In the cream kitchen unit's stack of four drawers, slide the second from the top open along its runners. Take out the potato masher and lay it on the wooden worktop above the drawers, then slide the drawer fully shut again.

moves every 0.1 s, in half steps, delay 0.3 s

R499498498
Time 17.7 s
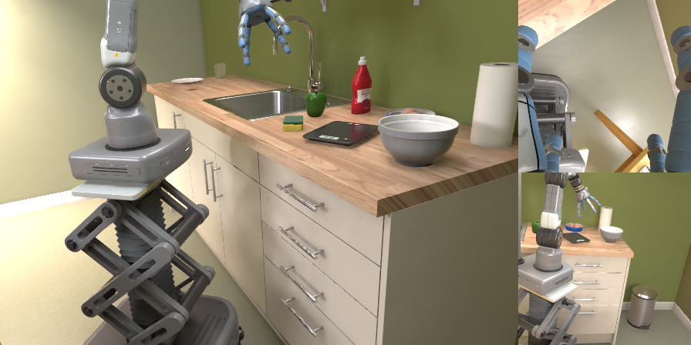C521 R502516499523585453429482432126t500427623i572500623m500572623r428500623e420468516

hold
Re500494500
R496500499e498486499
Re500480500
Re500476500
Re502472501
Re502466501
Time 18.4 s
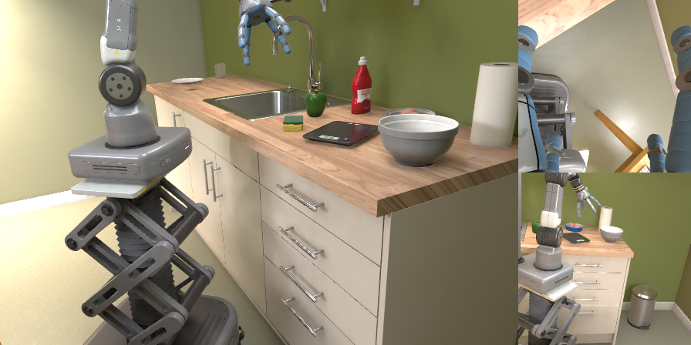C521 R502516499523585453429482432126t500427623i572500623m500572623r428500623e420466516

Re504464501
Re506462502
Re506462502
Re508462500
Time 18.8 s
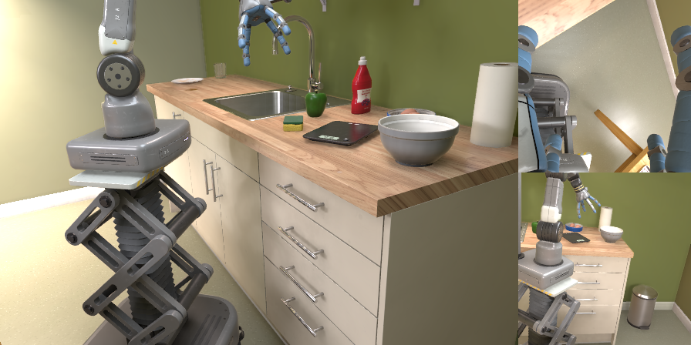C521 R502516499523585453429482432126t500427623i572500623m500572623r428500623e421459517

Re508462500
Re510462501
Re512462501
R499498498e512462501
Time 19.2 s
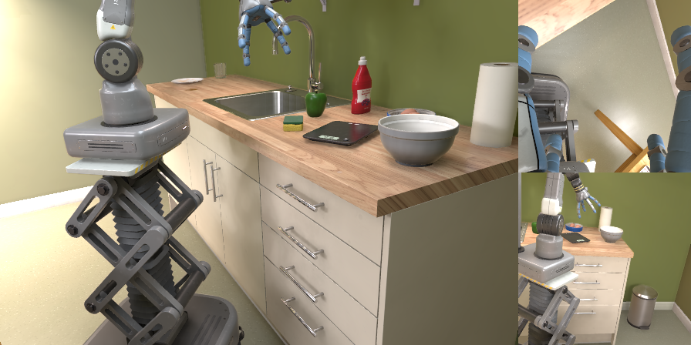C521 R502516499524585453429482432126t500427623i572500623m500572623r428500623e422451517

Re512464501
Re510472501
R496498499e508478502
R496496499e506484502
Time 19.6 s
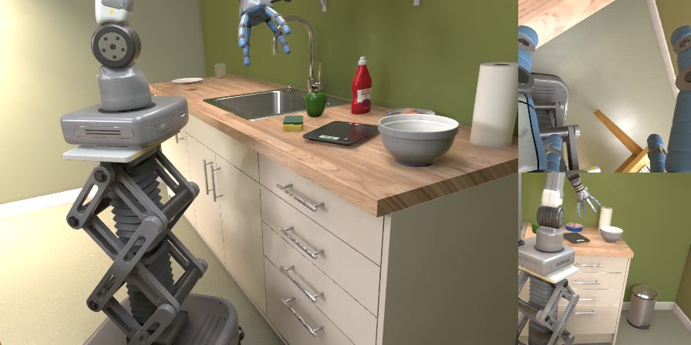C521 R502516499523585453429482432126t500427623i572500623m500572623r428500623e425443517

Re504490501
hold
hold
hold
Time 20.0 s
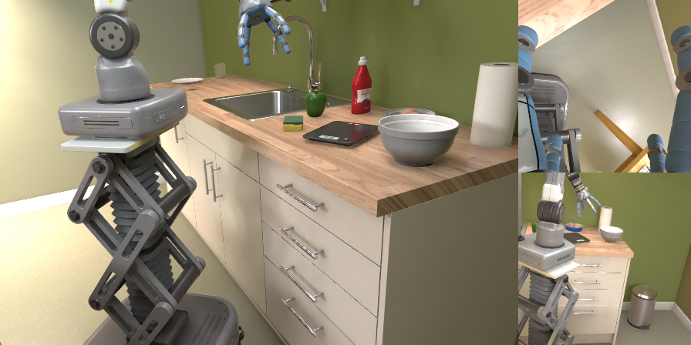C521 R502516499524585453429482432126t500427623i572500623m500572623r428500623e426439517

hold
R498512493506504500500t500502500i498500500m500498500r502500500
R499530487514508502500t500512500i488500500m500488500r512500500
R500550479524512505500
R499568473532516505500t500510499i489500499m500489499r511500499
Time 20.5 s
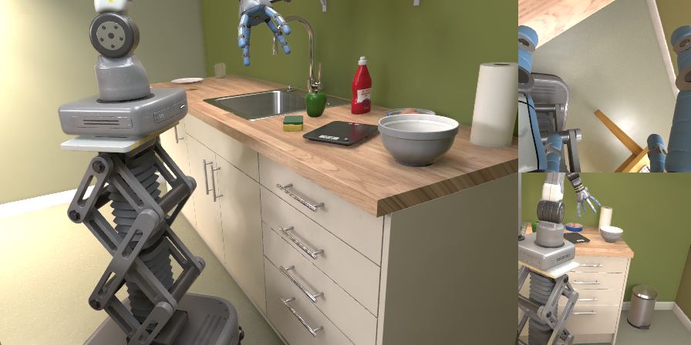C521 R502516499523585454429482432126t500427623i572500623m500572623r428500623e427439517

R496588470538522505500t500507499i490500499m500490499r510500499
R492602469542526506500t500506500i489500500m500489500r511500500
R490612468544528506500t500505500i488500500m500488500r512500500
R489612468543528504500t500506500i488500500m500488500r512500500
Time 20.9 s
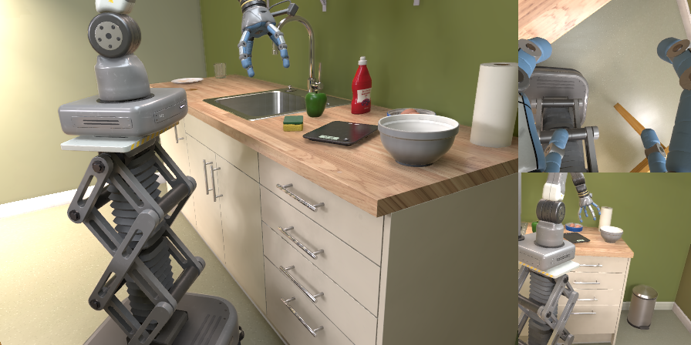C521 R502530495516594469422493437105t500440623i559500623m500559623r441500623e435442513

R488614469539526501500t500507500i488500500m500488500r512500500
R488614469535524500500t500508500i488500500m500488500r512500500
R485612471530522496500t500509500i488500500m500488500r512500500
R484612470526524495500t500509500i489500500m500489500r511500500
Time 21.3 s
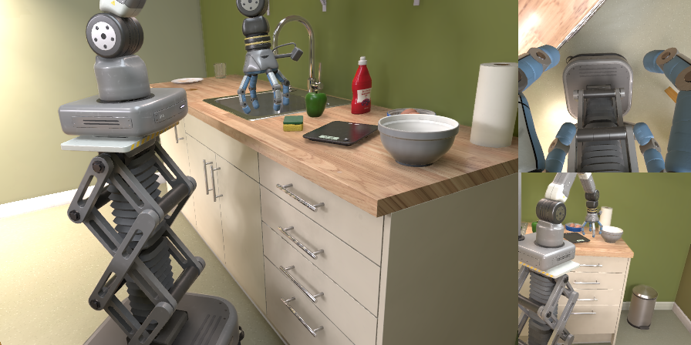C521 R500555489508600498411506455085t500447623i546500623m500546623r454500623e450452502

R479614471523524494500t500511500i495500500m500495500r505500500
R478612475519524493500t500512500i496500500m500496500r504500500
R476610481514526494500t500503500
R479604488514528494500t500507498i486500496m500486496r514500496
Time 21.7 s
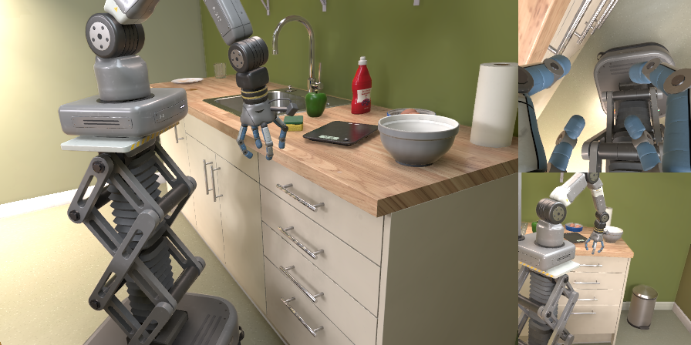C521 R497581483511598519405516474061t500458623i533500623m500533623r467500623e460469487

R488594497513530491500t500505500i499500500m500499500r501500500
R500584506513530491500t500510498i489500496m500489496r511500496
R519568514512532489500t500502501i505500502m500505502r495500502
R538556519511534484500
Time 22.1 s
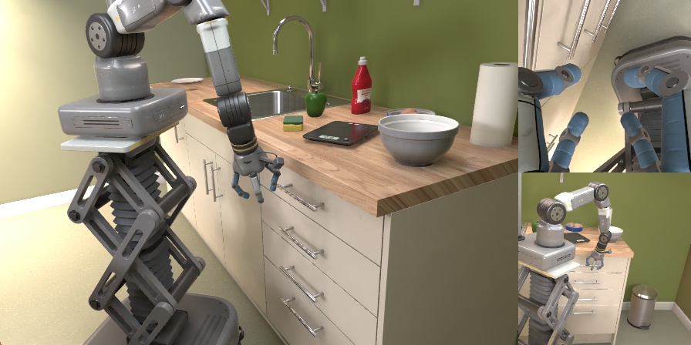C521 R492605480520594528402522496045t500467622i526500622m500526622r474500622e463489476

R554546522512532481500m500507502r493500502
R562538522510528480500
R553530519506520485500
R537522515503510490500i501500500
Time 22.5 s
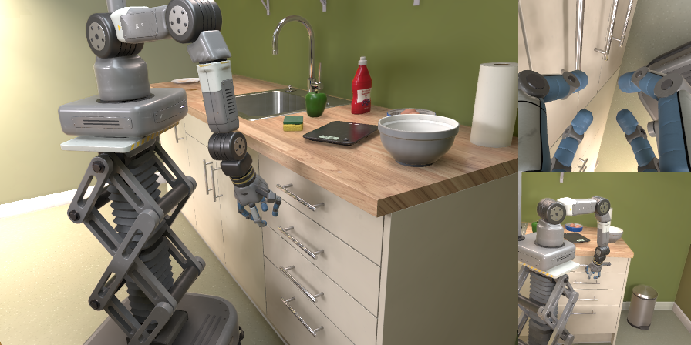C521 R498620483535589530407529521043t500471623i527500623m500527623r473500623e466505476

R519510507
R505500504501502498500
hold
hold
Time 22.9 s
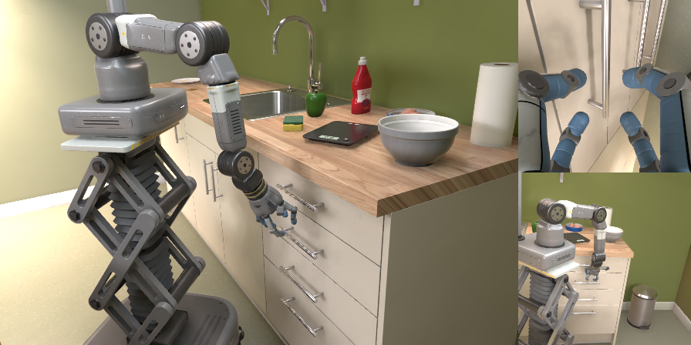C521 R508627487546584529413537534046t500471623i529500623m500530623r470500623e468513480

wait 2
R498496499
R496494499
hold
R498498499
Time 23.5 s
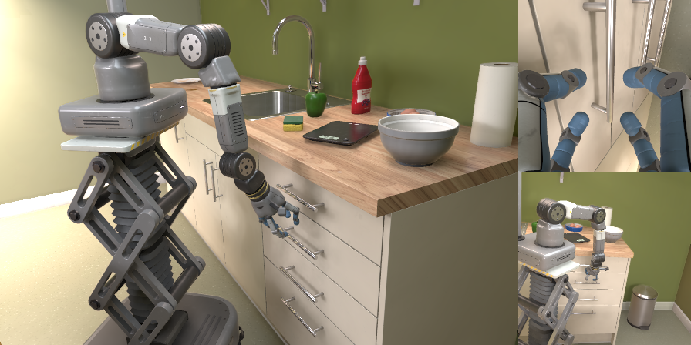C521 R509627487547584528414537534046t500471623i530500623m500530623r470500623e468513480

hold
hold
R507516506
R516538511
R522552517
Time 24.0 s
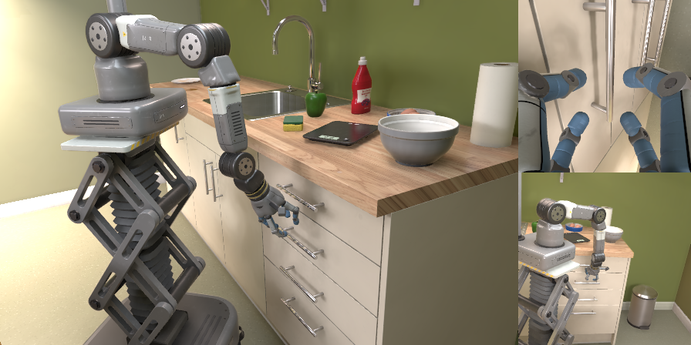C521 R509627487547584528414537534046t500471623i530500623m500530623r470500623e468512480

R526556518t500506500i493500500m500494500r506500500
R523548515t500512500i487500500m500488500r512500500
R518538511t500512500i487500500m500488500r512500500
R516530511t500512500i487500500m500488500r512500500
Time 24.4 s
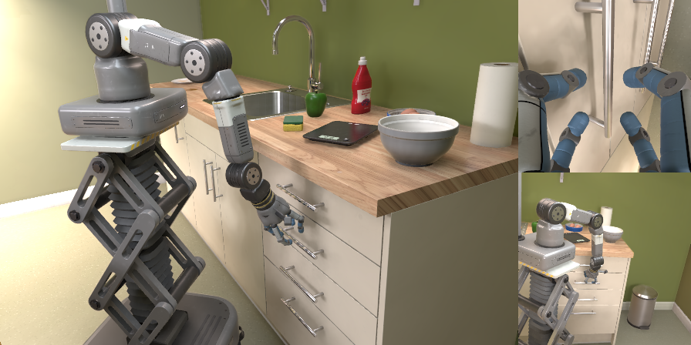C521 R513637491547584529413537534044t500472623i529500624m500529623r471500623e468525484

R514526510t500504499i493500498m500494498r506500498
R509514507t500512494i482500490m500482491r518500491
Rt500518488i472500480m500473482r527500482
Rt500523484i467500474m500467475r531500476
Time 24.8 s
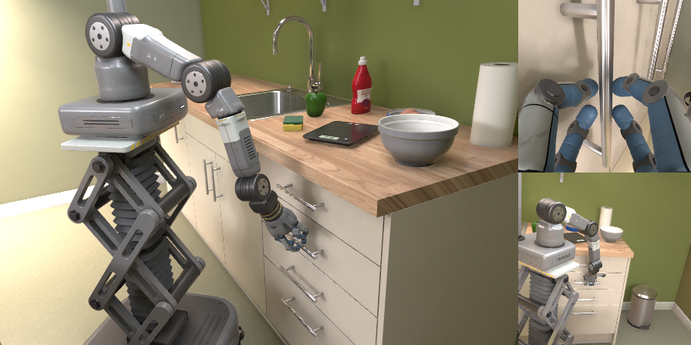C521 R517645493547584528413537534018t500485623i516500624m500517623r484500623e466535488

Rt500518489i472500479m500472480r525500482
Rt500518488i471500477m500472478r525500480
R497490497t500518486i471500475m500472476r526500478
R486490492
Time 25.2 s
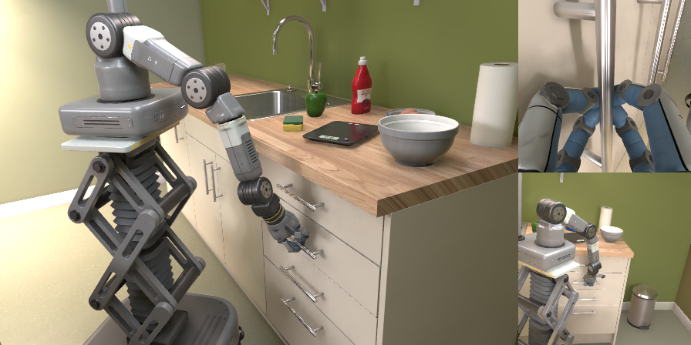C521 R518647494547584528413537534003t500493619i508500619m500509619r493500618e465536489

R471490483t500517488i472500477m500473478r525500480
R453490474i473500478m500473479r524500481
R441490466
R426490460t500516489i474500479m500474480r523500481
R417490455i475500480m500475481r522500482
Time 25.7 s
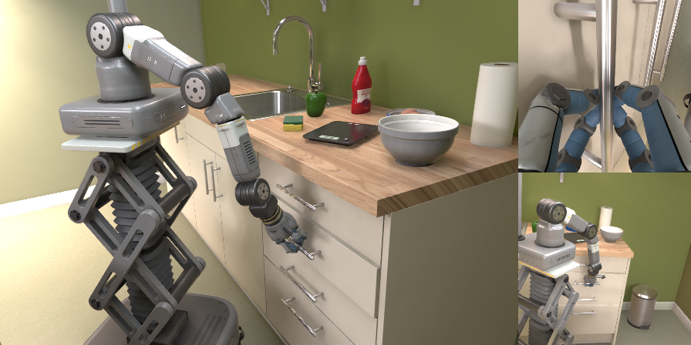C521 R514647492547584528414537534002t500493619i507500619m500508619r494500618e464535486

R412490452t500515490i476500481m500476482r521500483
R414490452t500514490i476500482m500477483r520500484
R413492454t500514491i477500483r520500485
R415492455t500513491m500478484r519500486
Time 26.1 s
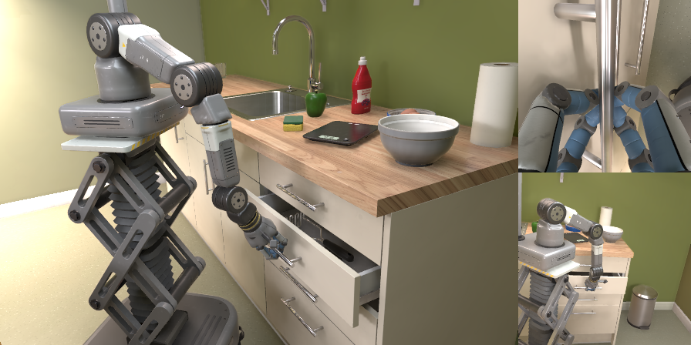C521 R498647483547584528414537534001t500494619i507500620m500508619r494500619e458532475

R424492459i478500483
R435492467t500513492i478500484m500479485r518500487
R451492474t500512492i479500485m500480486
R466492482
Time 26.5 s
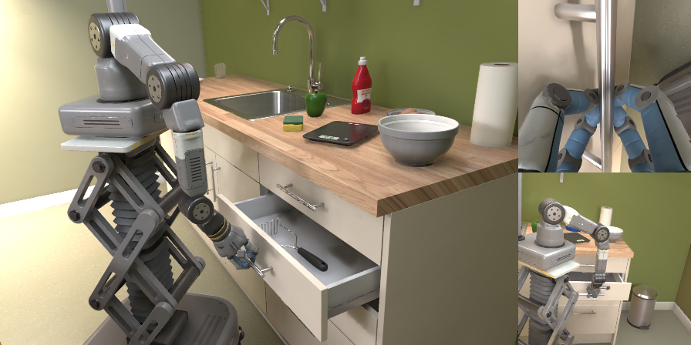C521 R480647474547583529414537534002t500493619i507500620m500508620r494500619e447531463

R482492491t500512493i480500486m500480487r517500488
Rt500511493m500481487
Rr516500489
Rt500511494i481500487m500482488r515500490
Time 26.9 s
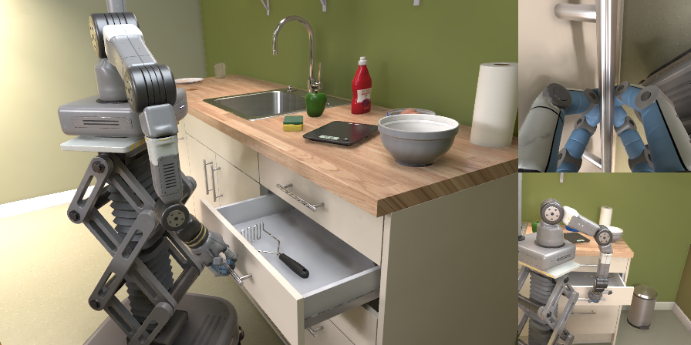C521 R471647469547583529414537534002t500493619i507500620m500508620r494500619e440531459

Rt500510494i482500488m500483489
Rr514500490
R498498499t500509494i483500489m500484490r513500491
hold
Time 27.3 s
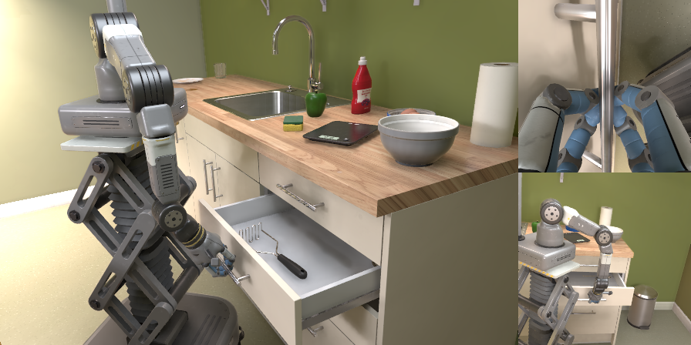C521 R471647469547583529414537534002t500493620i508500620m500509620r494500619e440531459

R498496501
hold
Rt500508495i486500491m500487492r511500493
Rt500503498i494500497m500494497r505500497
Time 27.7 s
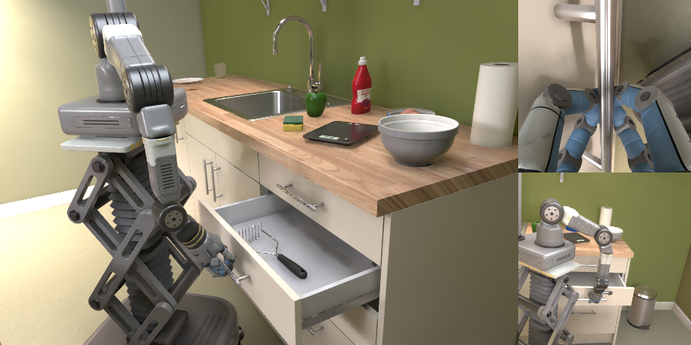C521 R471647469547583529414537534001t500493620i507500620m500508620r494500619e440531459

Rt500499500i501500500m500501500r499500500
Rt500497500i503500500m500503500r497500500
Rt500496500i504500500m500504500r496500500
Rt500488501i512500501m500512501r489500502
Rt500486502i515500501m500515502r485500503
Rt500490502i513500502m500513502r488500503
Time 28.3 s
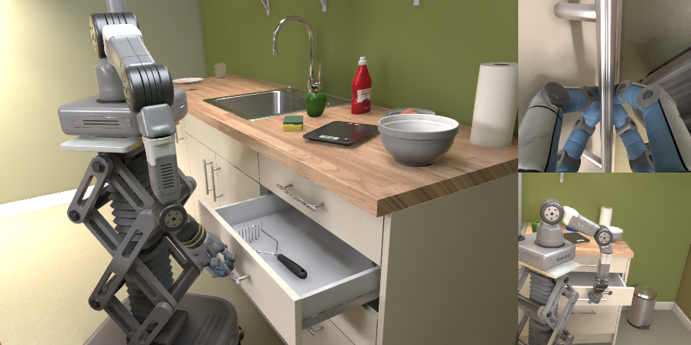C521 R471647469547584529414537534008t500490620i510500621m500511621r491500619e440531459

Rt500495502i506500502m500505502
Ri502500501
Rt500495501i504500501m500503501r494500501
R493484496t500490500i510500500m500509500r489500500
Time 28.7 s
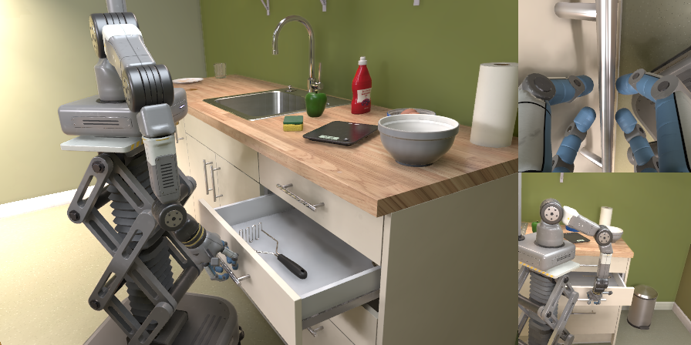C521 R471647469547584529414537534034t500477623i524500623m500525623r477500623e440531459

R484466489i509500500r490500500
R481456478499500504500r493500500
R486454469497496510500
R499448460492496512500t500499500
R513442456490498512500
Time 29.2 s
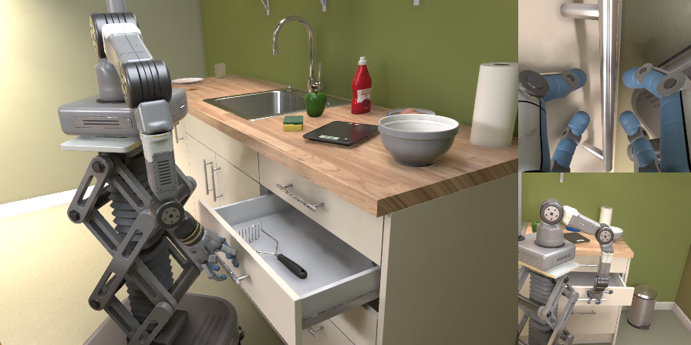C521 R469642467547584528413537534050t500468623i532500623m500532623r468500623e439525456

R522434475491500508500
R529424500493500502500
R548430522494500500500
R569446534493498502500
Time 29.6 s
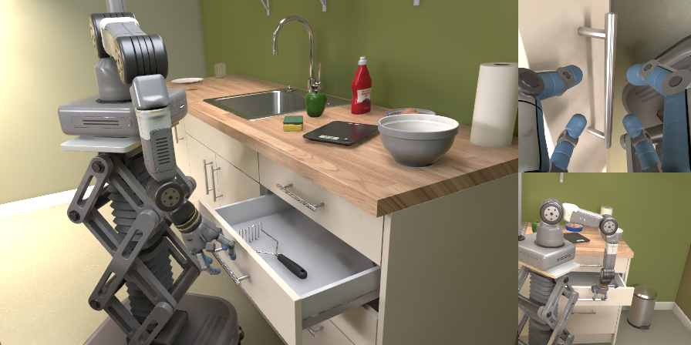C521 R470631458539589524410531531053t500467623i533500623m500533623r467500623e443510455

R583466543491498504500
R589484546491498502500
R583512545490498499500
R568538538490498499500
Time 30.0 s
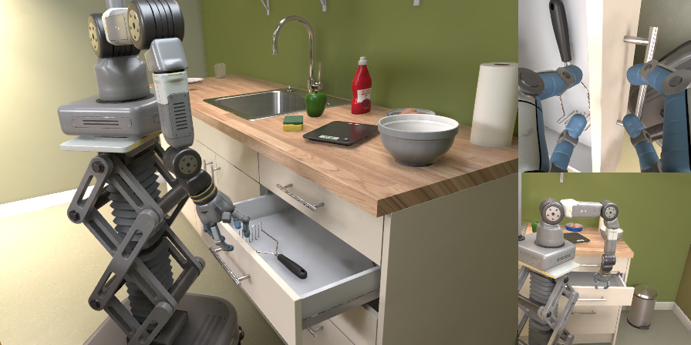C521 R482617463537591519409531529054t500467623i533500623m500533623r467500623e455498464

R547548526492498500500
R527544514494498500500
R510528507
R501508502498500499500
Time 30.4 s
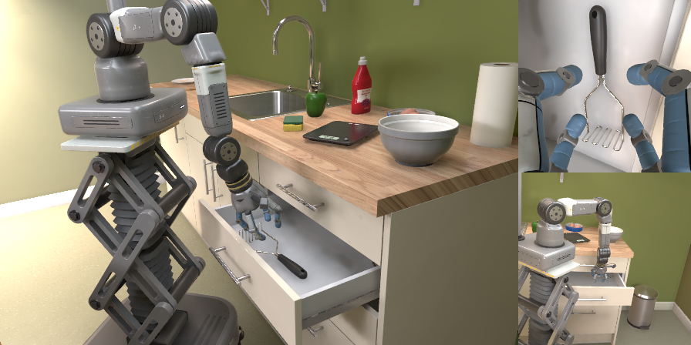C521 R499622472536592513409532525054t500467623i533500623m500533623r467500623e465504475

hold
R498498499
R500500500
R508518500
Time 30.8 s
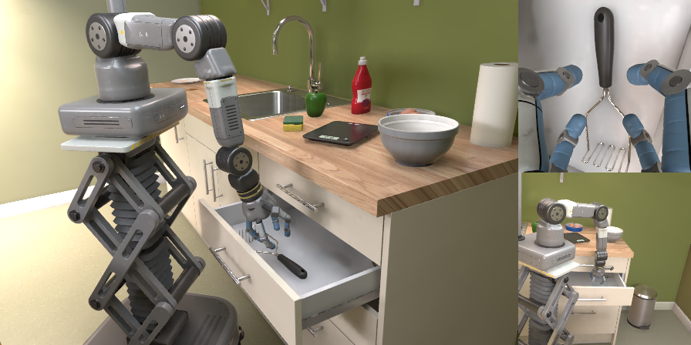C521 R501627473536593511408533523054t500467623i533500623m500533623r467500623e466508477

R518540503500498500500
R521554506498496499500
R523556507
R519548506
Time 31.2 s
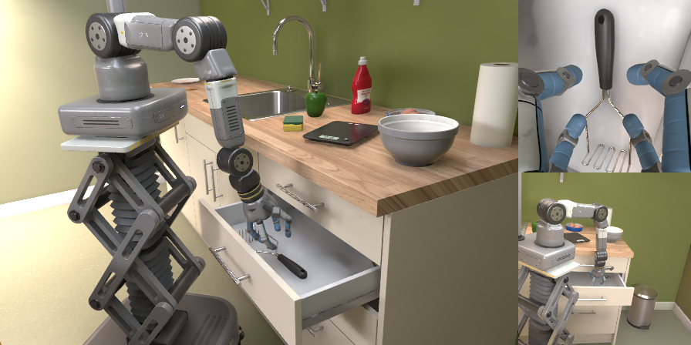C521 R503631473536593511408533523054t500467623i533500623m500533623r467500623e467513478

R515540504
R513536504
R513534504t500503500i496500500m500496500r503500500
R510522503t500512500i488500500m500488500r512500500
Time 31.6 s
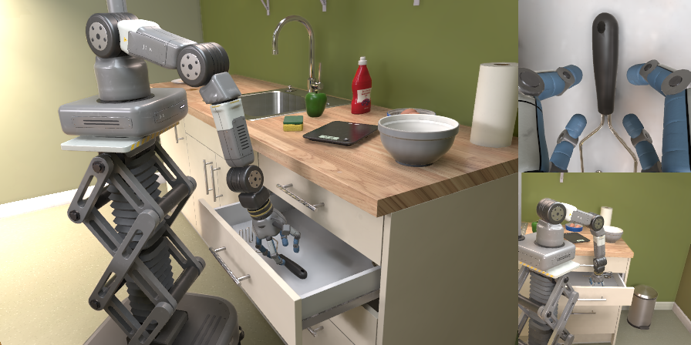C521 R507642475536593511408533522054t500467623i533500623m500533623r467500623e466526482

R504508501i488500500m500488500
R502502499501500498500t500512500i487500500m500488500r512500500
Rt500512500i487500500m500487500r512500500
R498500499t500504498i493500497m500493497r506500498
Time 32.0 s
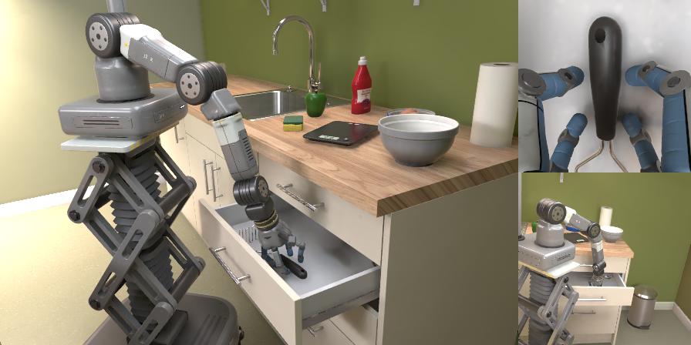C521 R510648476536593510408533522041t500473623i528500624m500527623r472500623e464534484

Rt500510494i484500491m500484491r515500492
Rt500517490i475500485m500476485r523500486
Rt500517491
R498498501i476500487m500478488r521500488
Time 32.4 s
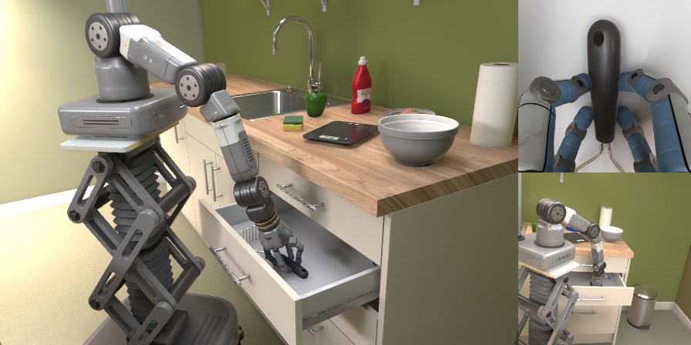C521 R510649476537592511408534521031t500477624i523500625m500522625r478500624e463534484

R498486501
R498470499
R506448493506504502500
R515430485510508501500
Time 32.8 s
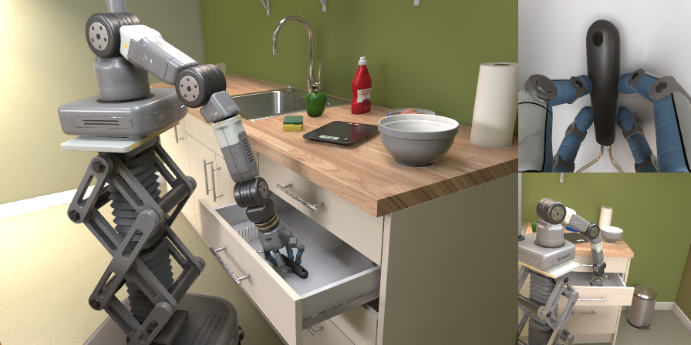C521 R510649476537592510408534522029t500478623i522500623m500521623r480500622e464533484

R512420472510508503500
R505414462507508506500
R495410459504504507500
R489406459500498506500
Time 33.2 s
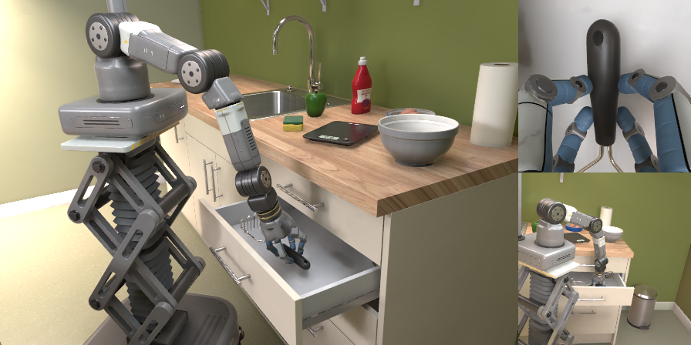C521 R513637473537592513409532526029t500478623i522500623m500521623r480500622e466521480

R490402464499494504500
R496398470498494501500
R506398479499496502500i476499487r520499489
R513398483
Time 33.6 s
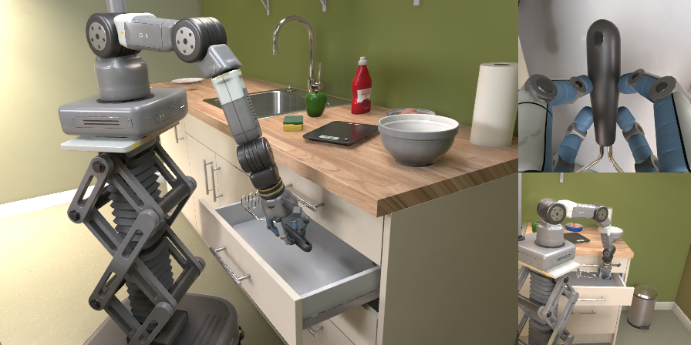C521 R512618464533593514408528528029t500478623i522500623m500521623r480500622e465502475

R518396487501500502500
R524398490501502502500
R533402501500504500500i476499487m501479489r520499490
R543406510497506497500i476499487m501479489r520499490
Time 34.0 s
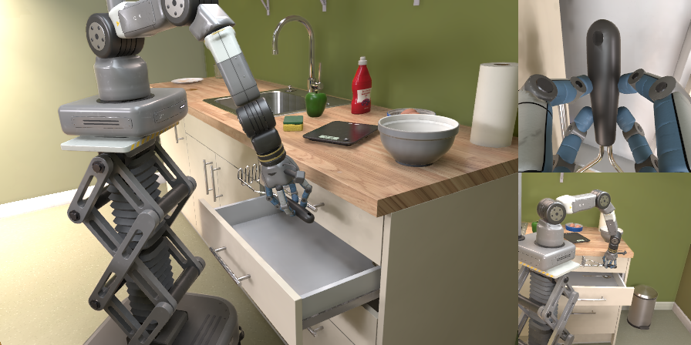C521 R514595459532594514407527526029t500478623i522500623m500521623r480500622e462485476

R558422523497508497500i476499487m501479489r520499490
R572438531495508494500i476498487m501479489r520498489
R583458538495508494500i476498487m501479489r520498489
R585476543497510495500i476498487m501479489r520498490
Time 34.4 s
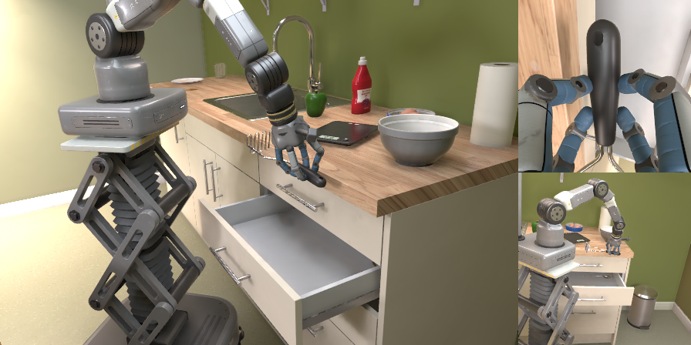C521 R522575460533594511409528529029t500478623i522500623m500521623r480500622e461475482

R571500541497510495500i476498487m501479489r520498490
R549516531499506496500i476498487m501479489r520498490
R527524516i476498487m501479489r520498490
R507526504501502498500i476498487m501479489r520498490
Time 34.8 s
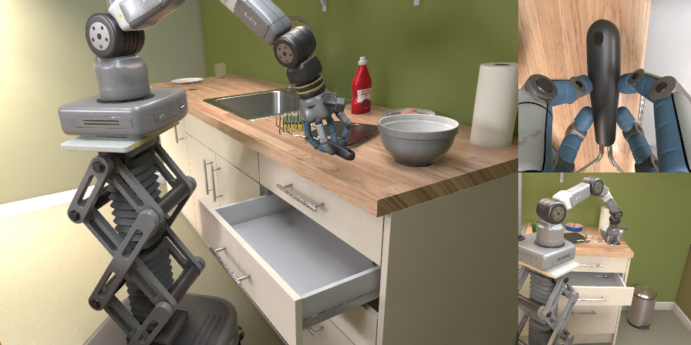C521 R541568469536593506412532534029t500478623i522500623m500521623r480500622e467479490

R498518499i476498487m501479489r520498490
Ri476498487m502479489r520498490
Ri476498487m502479489r520498490
Ri476498487m502479489r520498490
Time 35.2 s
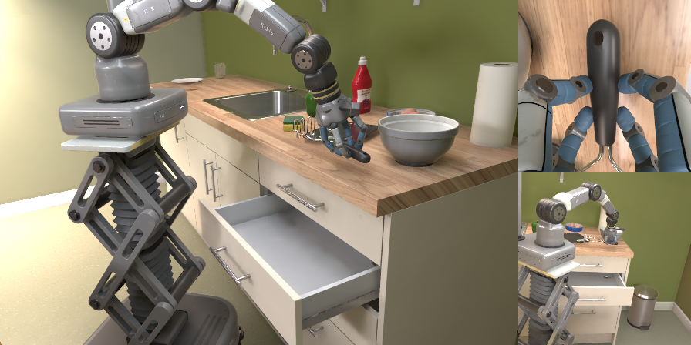C521 R546574472538592504413534536029t500478623i522500623m500521623r480500622e470485491

R498498499i476498487m502479489r520498490
R498502499i476498487m502479489r520498490
R498504501498500499500i476498487m502479489r520497490
R498506501i476497487m502479489r520497490
R496506499499500498500i476497487m502479489r520497490
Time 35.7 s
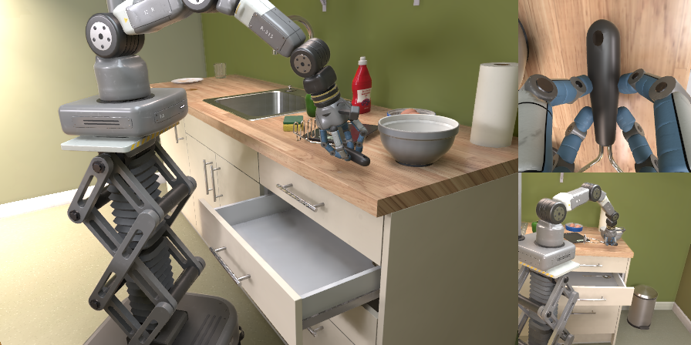C521 R546574472538592504413534536029t500478623i522500623m500521623r480500622e470485491

R496508499499500498500i476497487m502479489r520497490
R498506499i476497487m502479489r520497490
R498506499i476497486m502479489r520497489
R498506499498500499500i476497486m502479489r520497489
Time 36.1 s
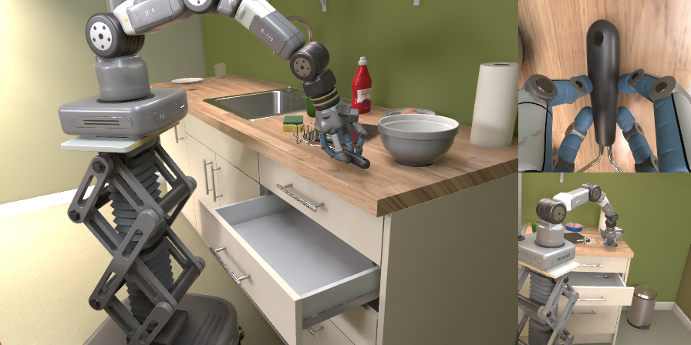C521 R546576472539592503413536535029t500478623i522500623m500521623r480500622e470486491

R498508499i476497486m502479489r520497490
R498508499i476497486m502479489r520497490
R496506499i476497486m502479489r520497490
R496506499i476497486m502479489r520497490
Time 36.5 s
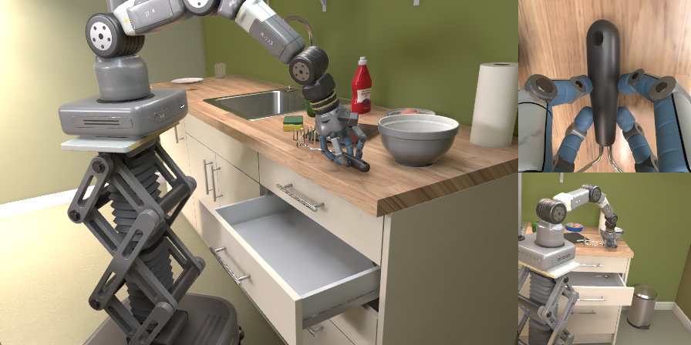C521 R546578472539592502414536535029t500478623i522500623m500521623r480500622e471487491

R498508499i476497486m502479489r520497490
R498496499i476497487m502479490r520497490
Ri476497487m502480490r520497490
Ri476497487m502480490r520497490
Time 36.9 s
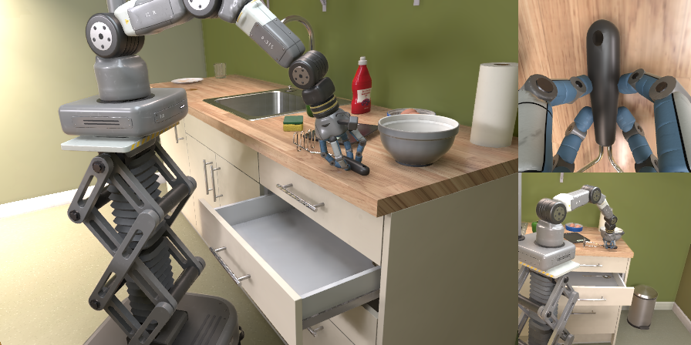C521 R546580472540592502414537535029t500478623i522500623m500521622r480500622e471488491

Ri476497487m503479490r519497490
Ri476497487m503480490r519496490
Ri476497487m503480490r519496490
Rt500511495i483498492m502486494r513498494
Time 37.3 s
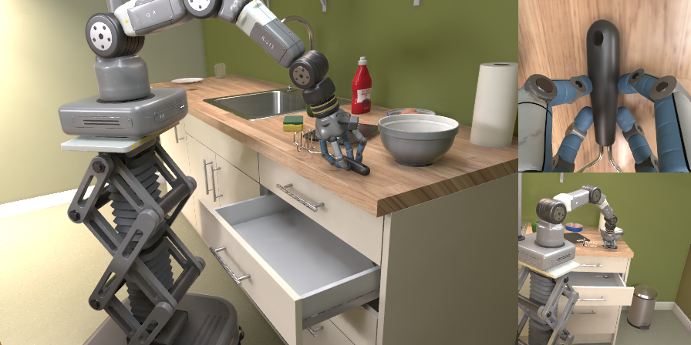C521 R546580472539592502414536535029t500478623i522500623m500521623r480500622e471488491

Rt500503499i496499499m500497499r503499499
Rt500498500i502500500m500501500r499500500
Rt500497500i504500500m500503500r497500500
Rt500494500i505500500m500506500r494500500
Rt500494500i506500500m500507500r493500500
Rt500495500m500508500r493500500
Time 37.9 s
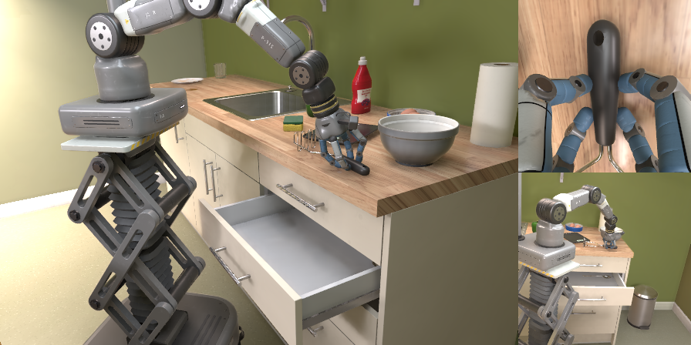C521 R546580472539592502414536535033t500477623i524500623m500523623r478500623e471488491

Rt500498500i502500500r497500500
R496496501m500507501
R494482500t500501500
R492470500m500506501
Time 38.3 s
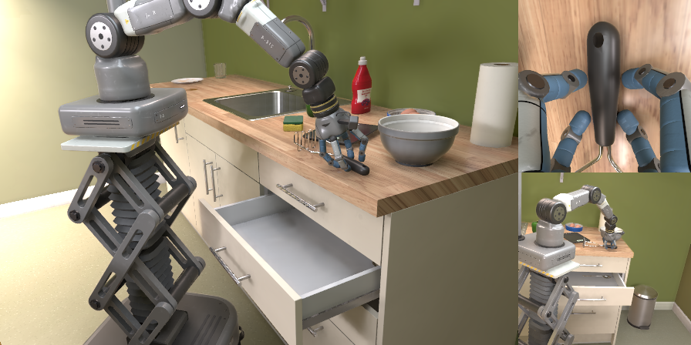C521 R546580472539592502414536535043t500470623i529500623m500527622r471500623e471488491

R488462497m500500501
R481464493502498501500t500507500i492500500m500492500r508500500
R461476483508496500500t500510500i489500500m500488500r511500500
R442492471515494500500t500507500i495500500m500487500
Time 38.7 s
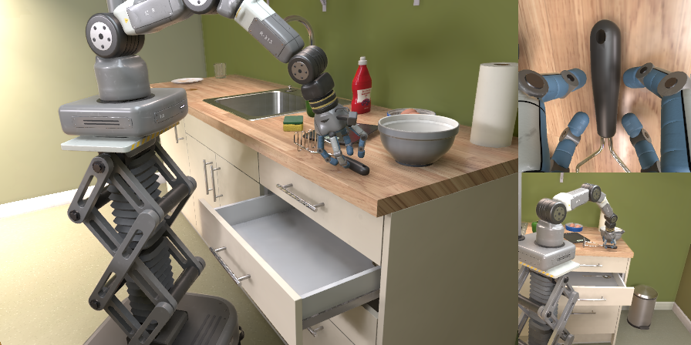C521 R545576472539592502414536535049t500471623i530500623m500533623r470500623e469483491

R426510460517494499500t500504500i494500500m500494500r505500500
R420528458517494499500t500501500i498500499m500499499r501500500
R418544460516492496500t500505498i490500497m500493497r507500497
R417556464516492496500t500501500i497500499m500497499r502500499
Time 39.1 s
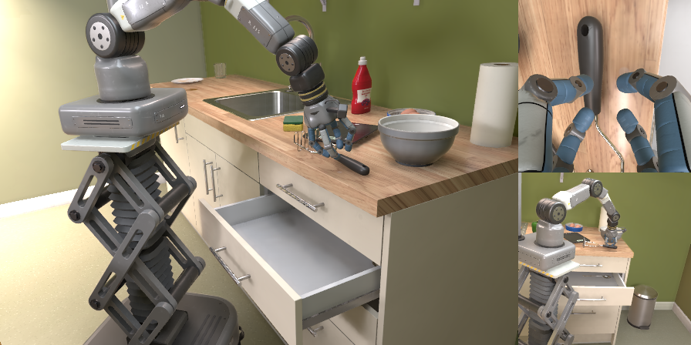C521 R536572467539592510412533535029t500479623i522500623m500522624r480500623e464477485

R420562469514494496500t500506498i490500496m500488496r510500496
R420568473512496495500t500511495i485500492m500483492r516500492
R423574478510496493500t500499501i503500502m500502502r497500502
R422574482509496490500i508500504m500508504
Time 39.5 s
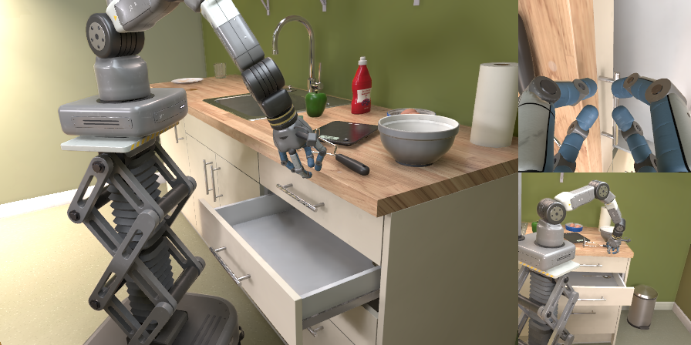C521 R518583459540589523411531534022t500482622i516500622m500517622r484500622e459482473

R421572484507498490500
R420570487505500489500
R418570489506500487500
R419570493506500487500
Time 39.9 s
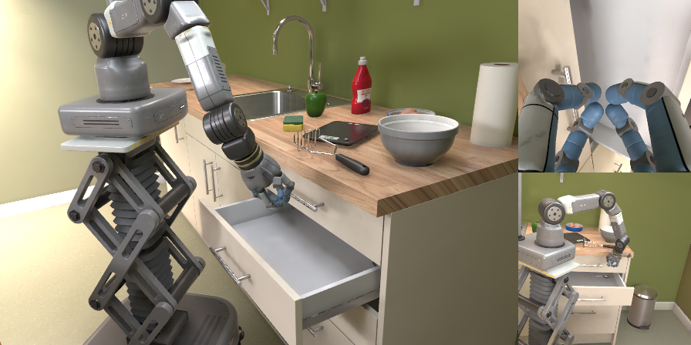C521 R501599455545584531413534535019t500483622i515500622m500515622r485500622e452494462

R421574500502500486500
R431580509501502484500
R449588519499504481500
R472584525499504481500
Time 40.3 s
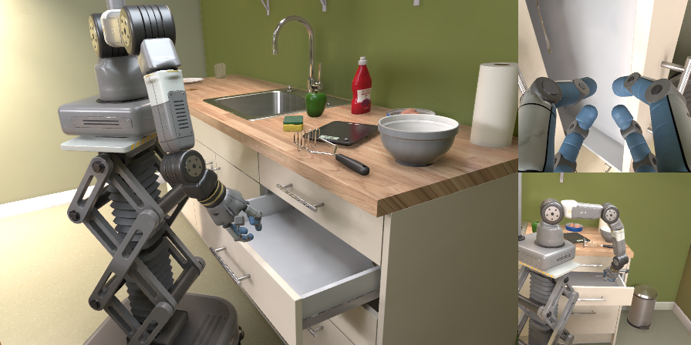C521 R484615453553577535416540537023t500482623i518500623m500518623r482500623e441509454

R494564529498502487500
R507538525498502493500
R506516514499502496500
R501504504
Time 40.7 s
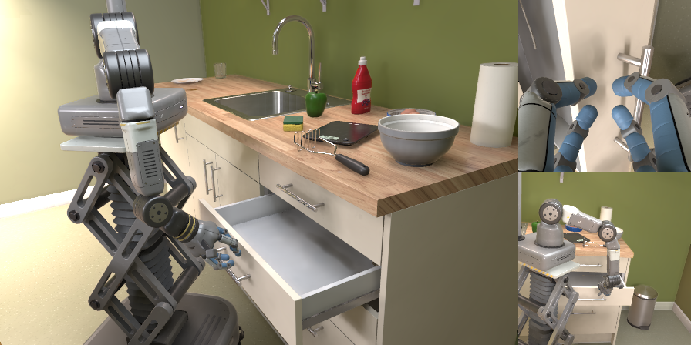C521 R475633458564569534423551539024t500482623i518500623m500518623r482500623e433529454

hold
hold
R509498505
R520498510
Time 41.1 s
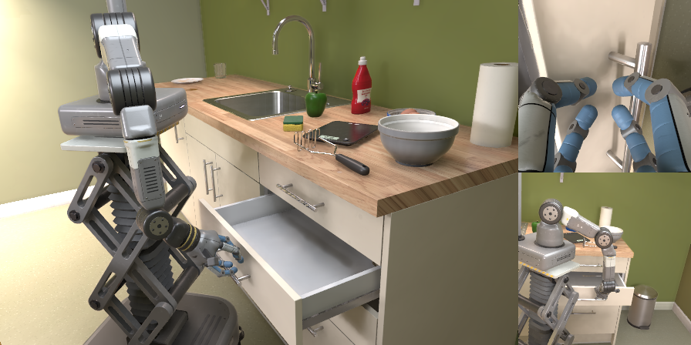C521 R476637460566568533425554539024t500482623i518500623m500518623r482500623e433532455

R529498517
R536496521
R545498525t500498501
R552498529
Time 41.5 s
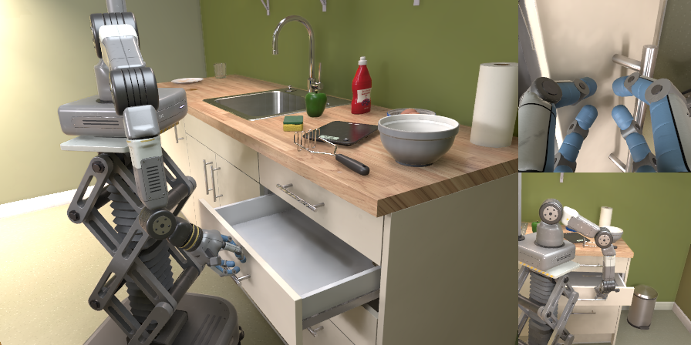C521 R479637461566568533425553539022t500483623i518500623m500518623r482500623e436531457

R561498534r498500501
R566498538t500498501r499500500
R570498539
R572496539t500497501
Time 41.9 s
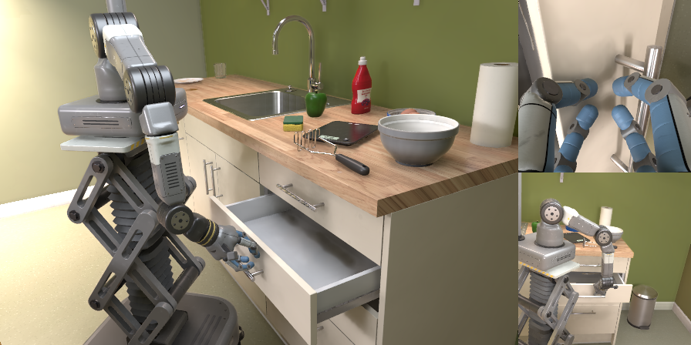C521 R489637467565568533425553539023t500482623i518500623m500518623r482500623e445531462

R570496539
R569498536
R563498535
R554496530
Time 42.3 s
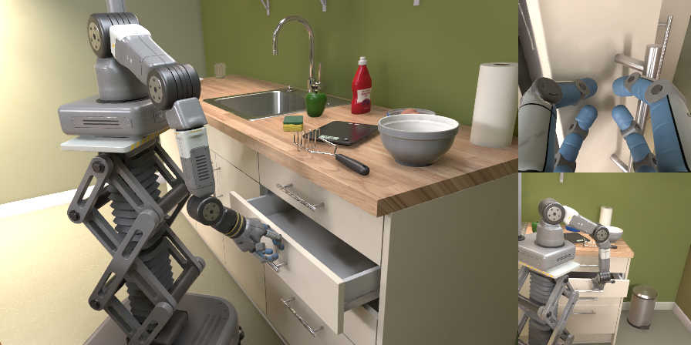C521 R505637475565568533425553539023t500482623i518500623m500518623r482500623e455532471

R545496525t500501500
R538498521
R529498515
R522498510
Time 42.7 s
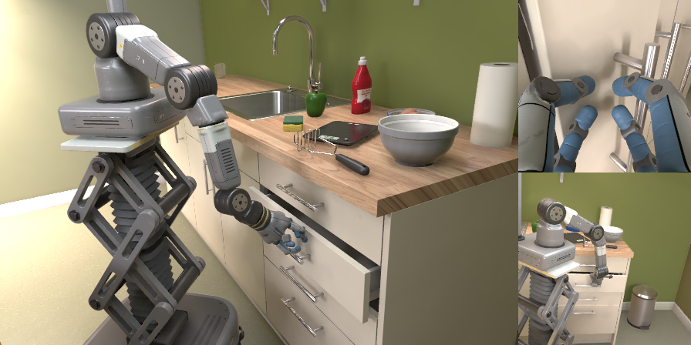C521 R518637483565568533425553539025t500480624i518500623m500518623r481500623e460535479

R514498508
R509498507
R509496505
R509496507t500499500
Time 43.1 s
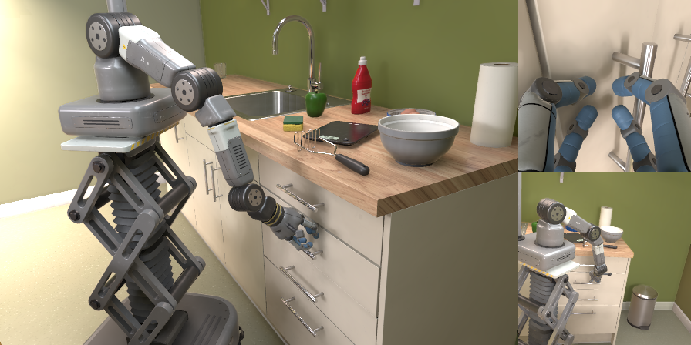C521 R525637486565568533425553539024t500481624i518500623m500518623r481500623e461537483

R509496507
hold
Rt500496502r496500502
R505498504t500495502
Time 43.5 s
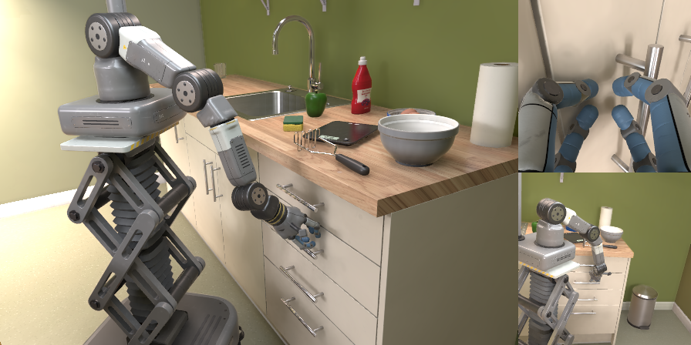C521 R526637486566568533425553539021t500484622i518500623m500518623r484500622e462537484

Rt500494503r495500503
R503496503t500487502i506500500m500506500r488500503
R489486495t500475502i515500500m500515500r476500502
R470472483t500472501r473500501
R448460471t500476500r476500500
R433454464t500493500i505500500r495500500
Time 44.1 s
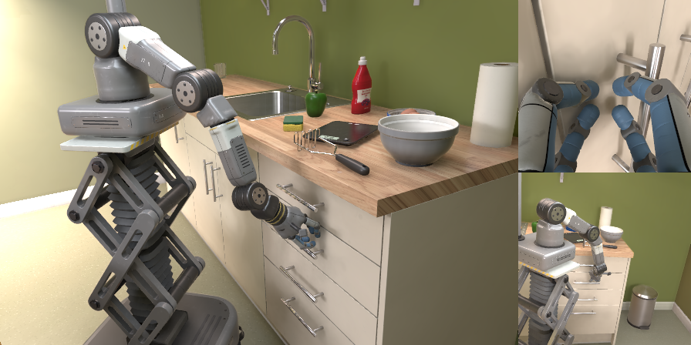C521 R525637486565568533425553539026t500482622i521500623m500521623r482500622e462535483

R440458468t500506500r504500500
R454468478t500510500r508500500
R474482488t500508500
hold
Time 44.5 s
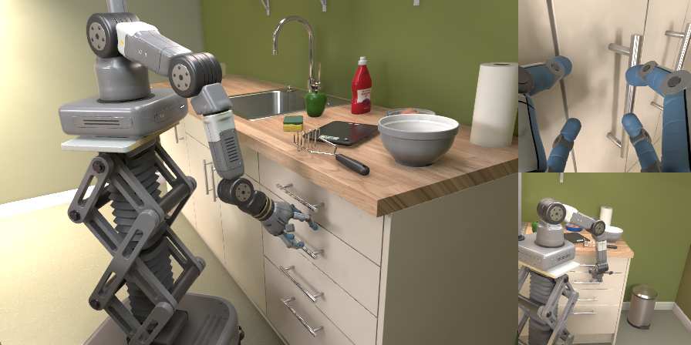C521 R515628480566568533425554539063t500457623i533500623m500533623r459500624e461523473

hold
hold
hold
hold
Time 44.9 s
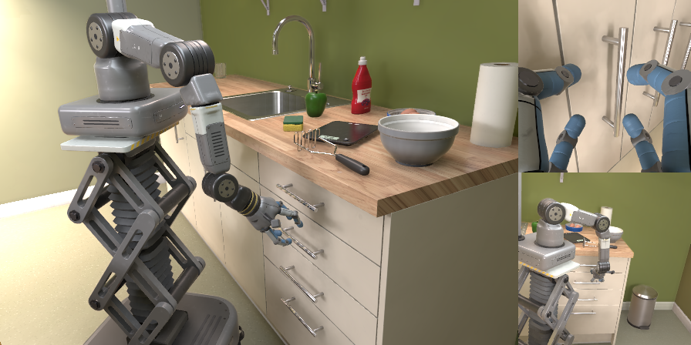C521 R510625478566568533425554539054t500466623i533500623m500533623r465500624e460520471

hold
hold
hold
hold
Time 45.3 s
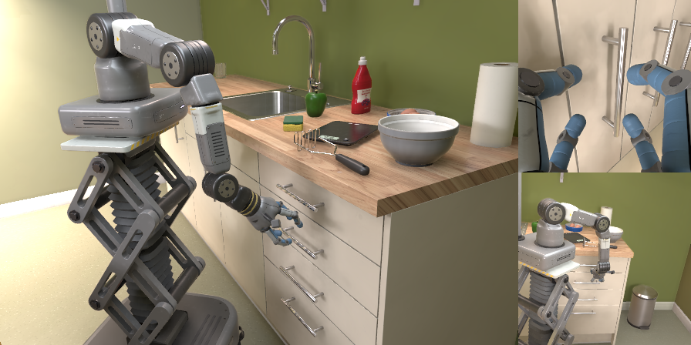C521 R510625478566568533425553539054t500466623i533500623m500533623r466500624e460520471

hold
hold
hold
hold
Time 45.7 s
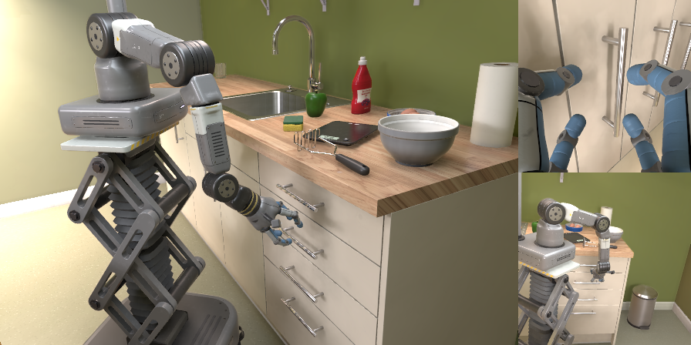C521 R510625478566568533425553539054t500466623i533500623m500533623r466500624e460520471

done
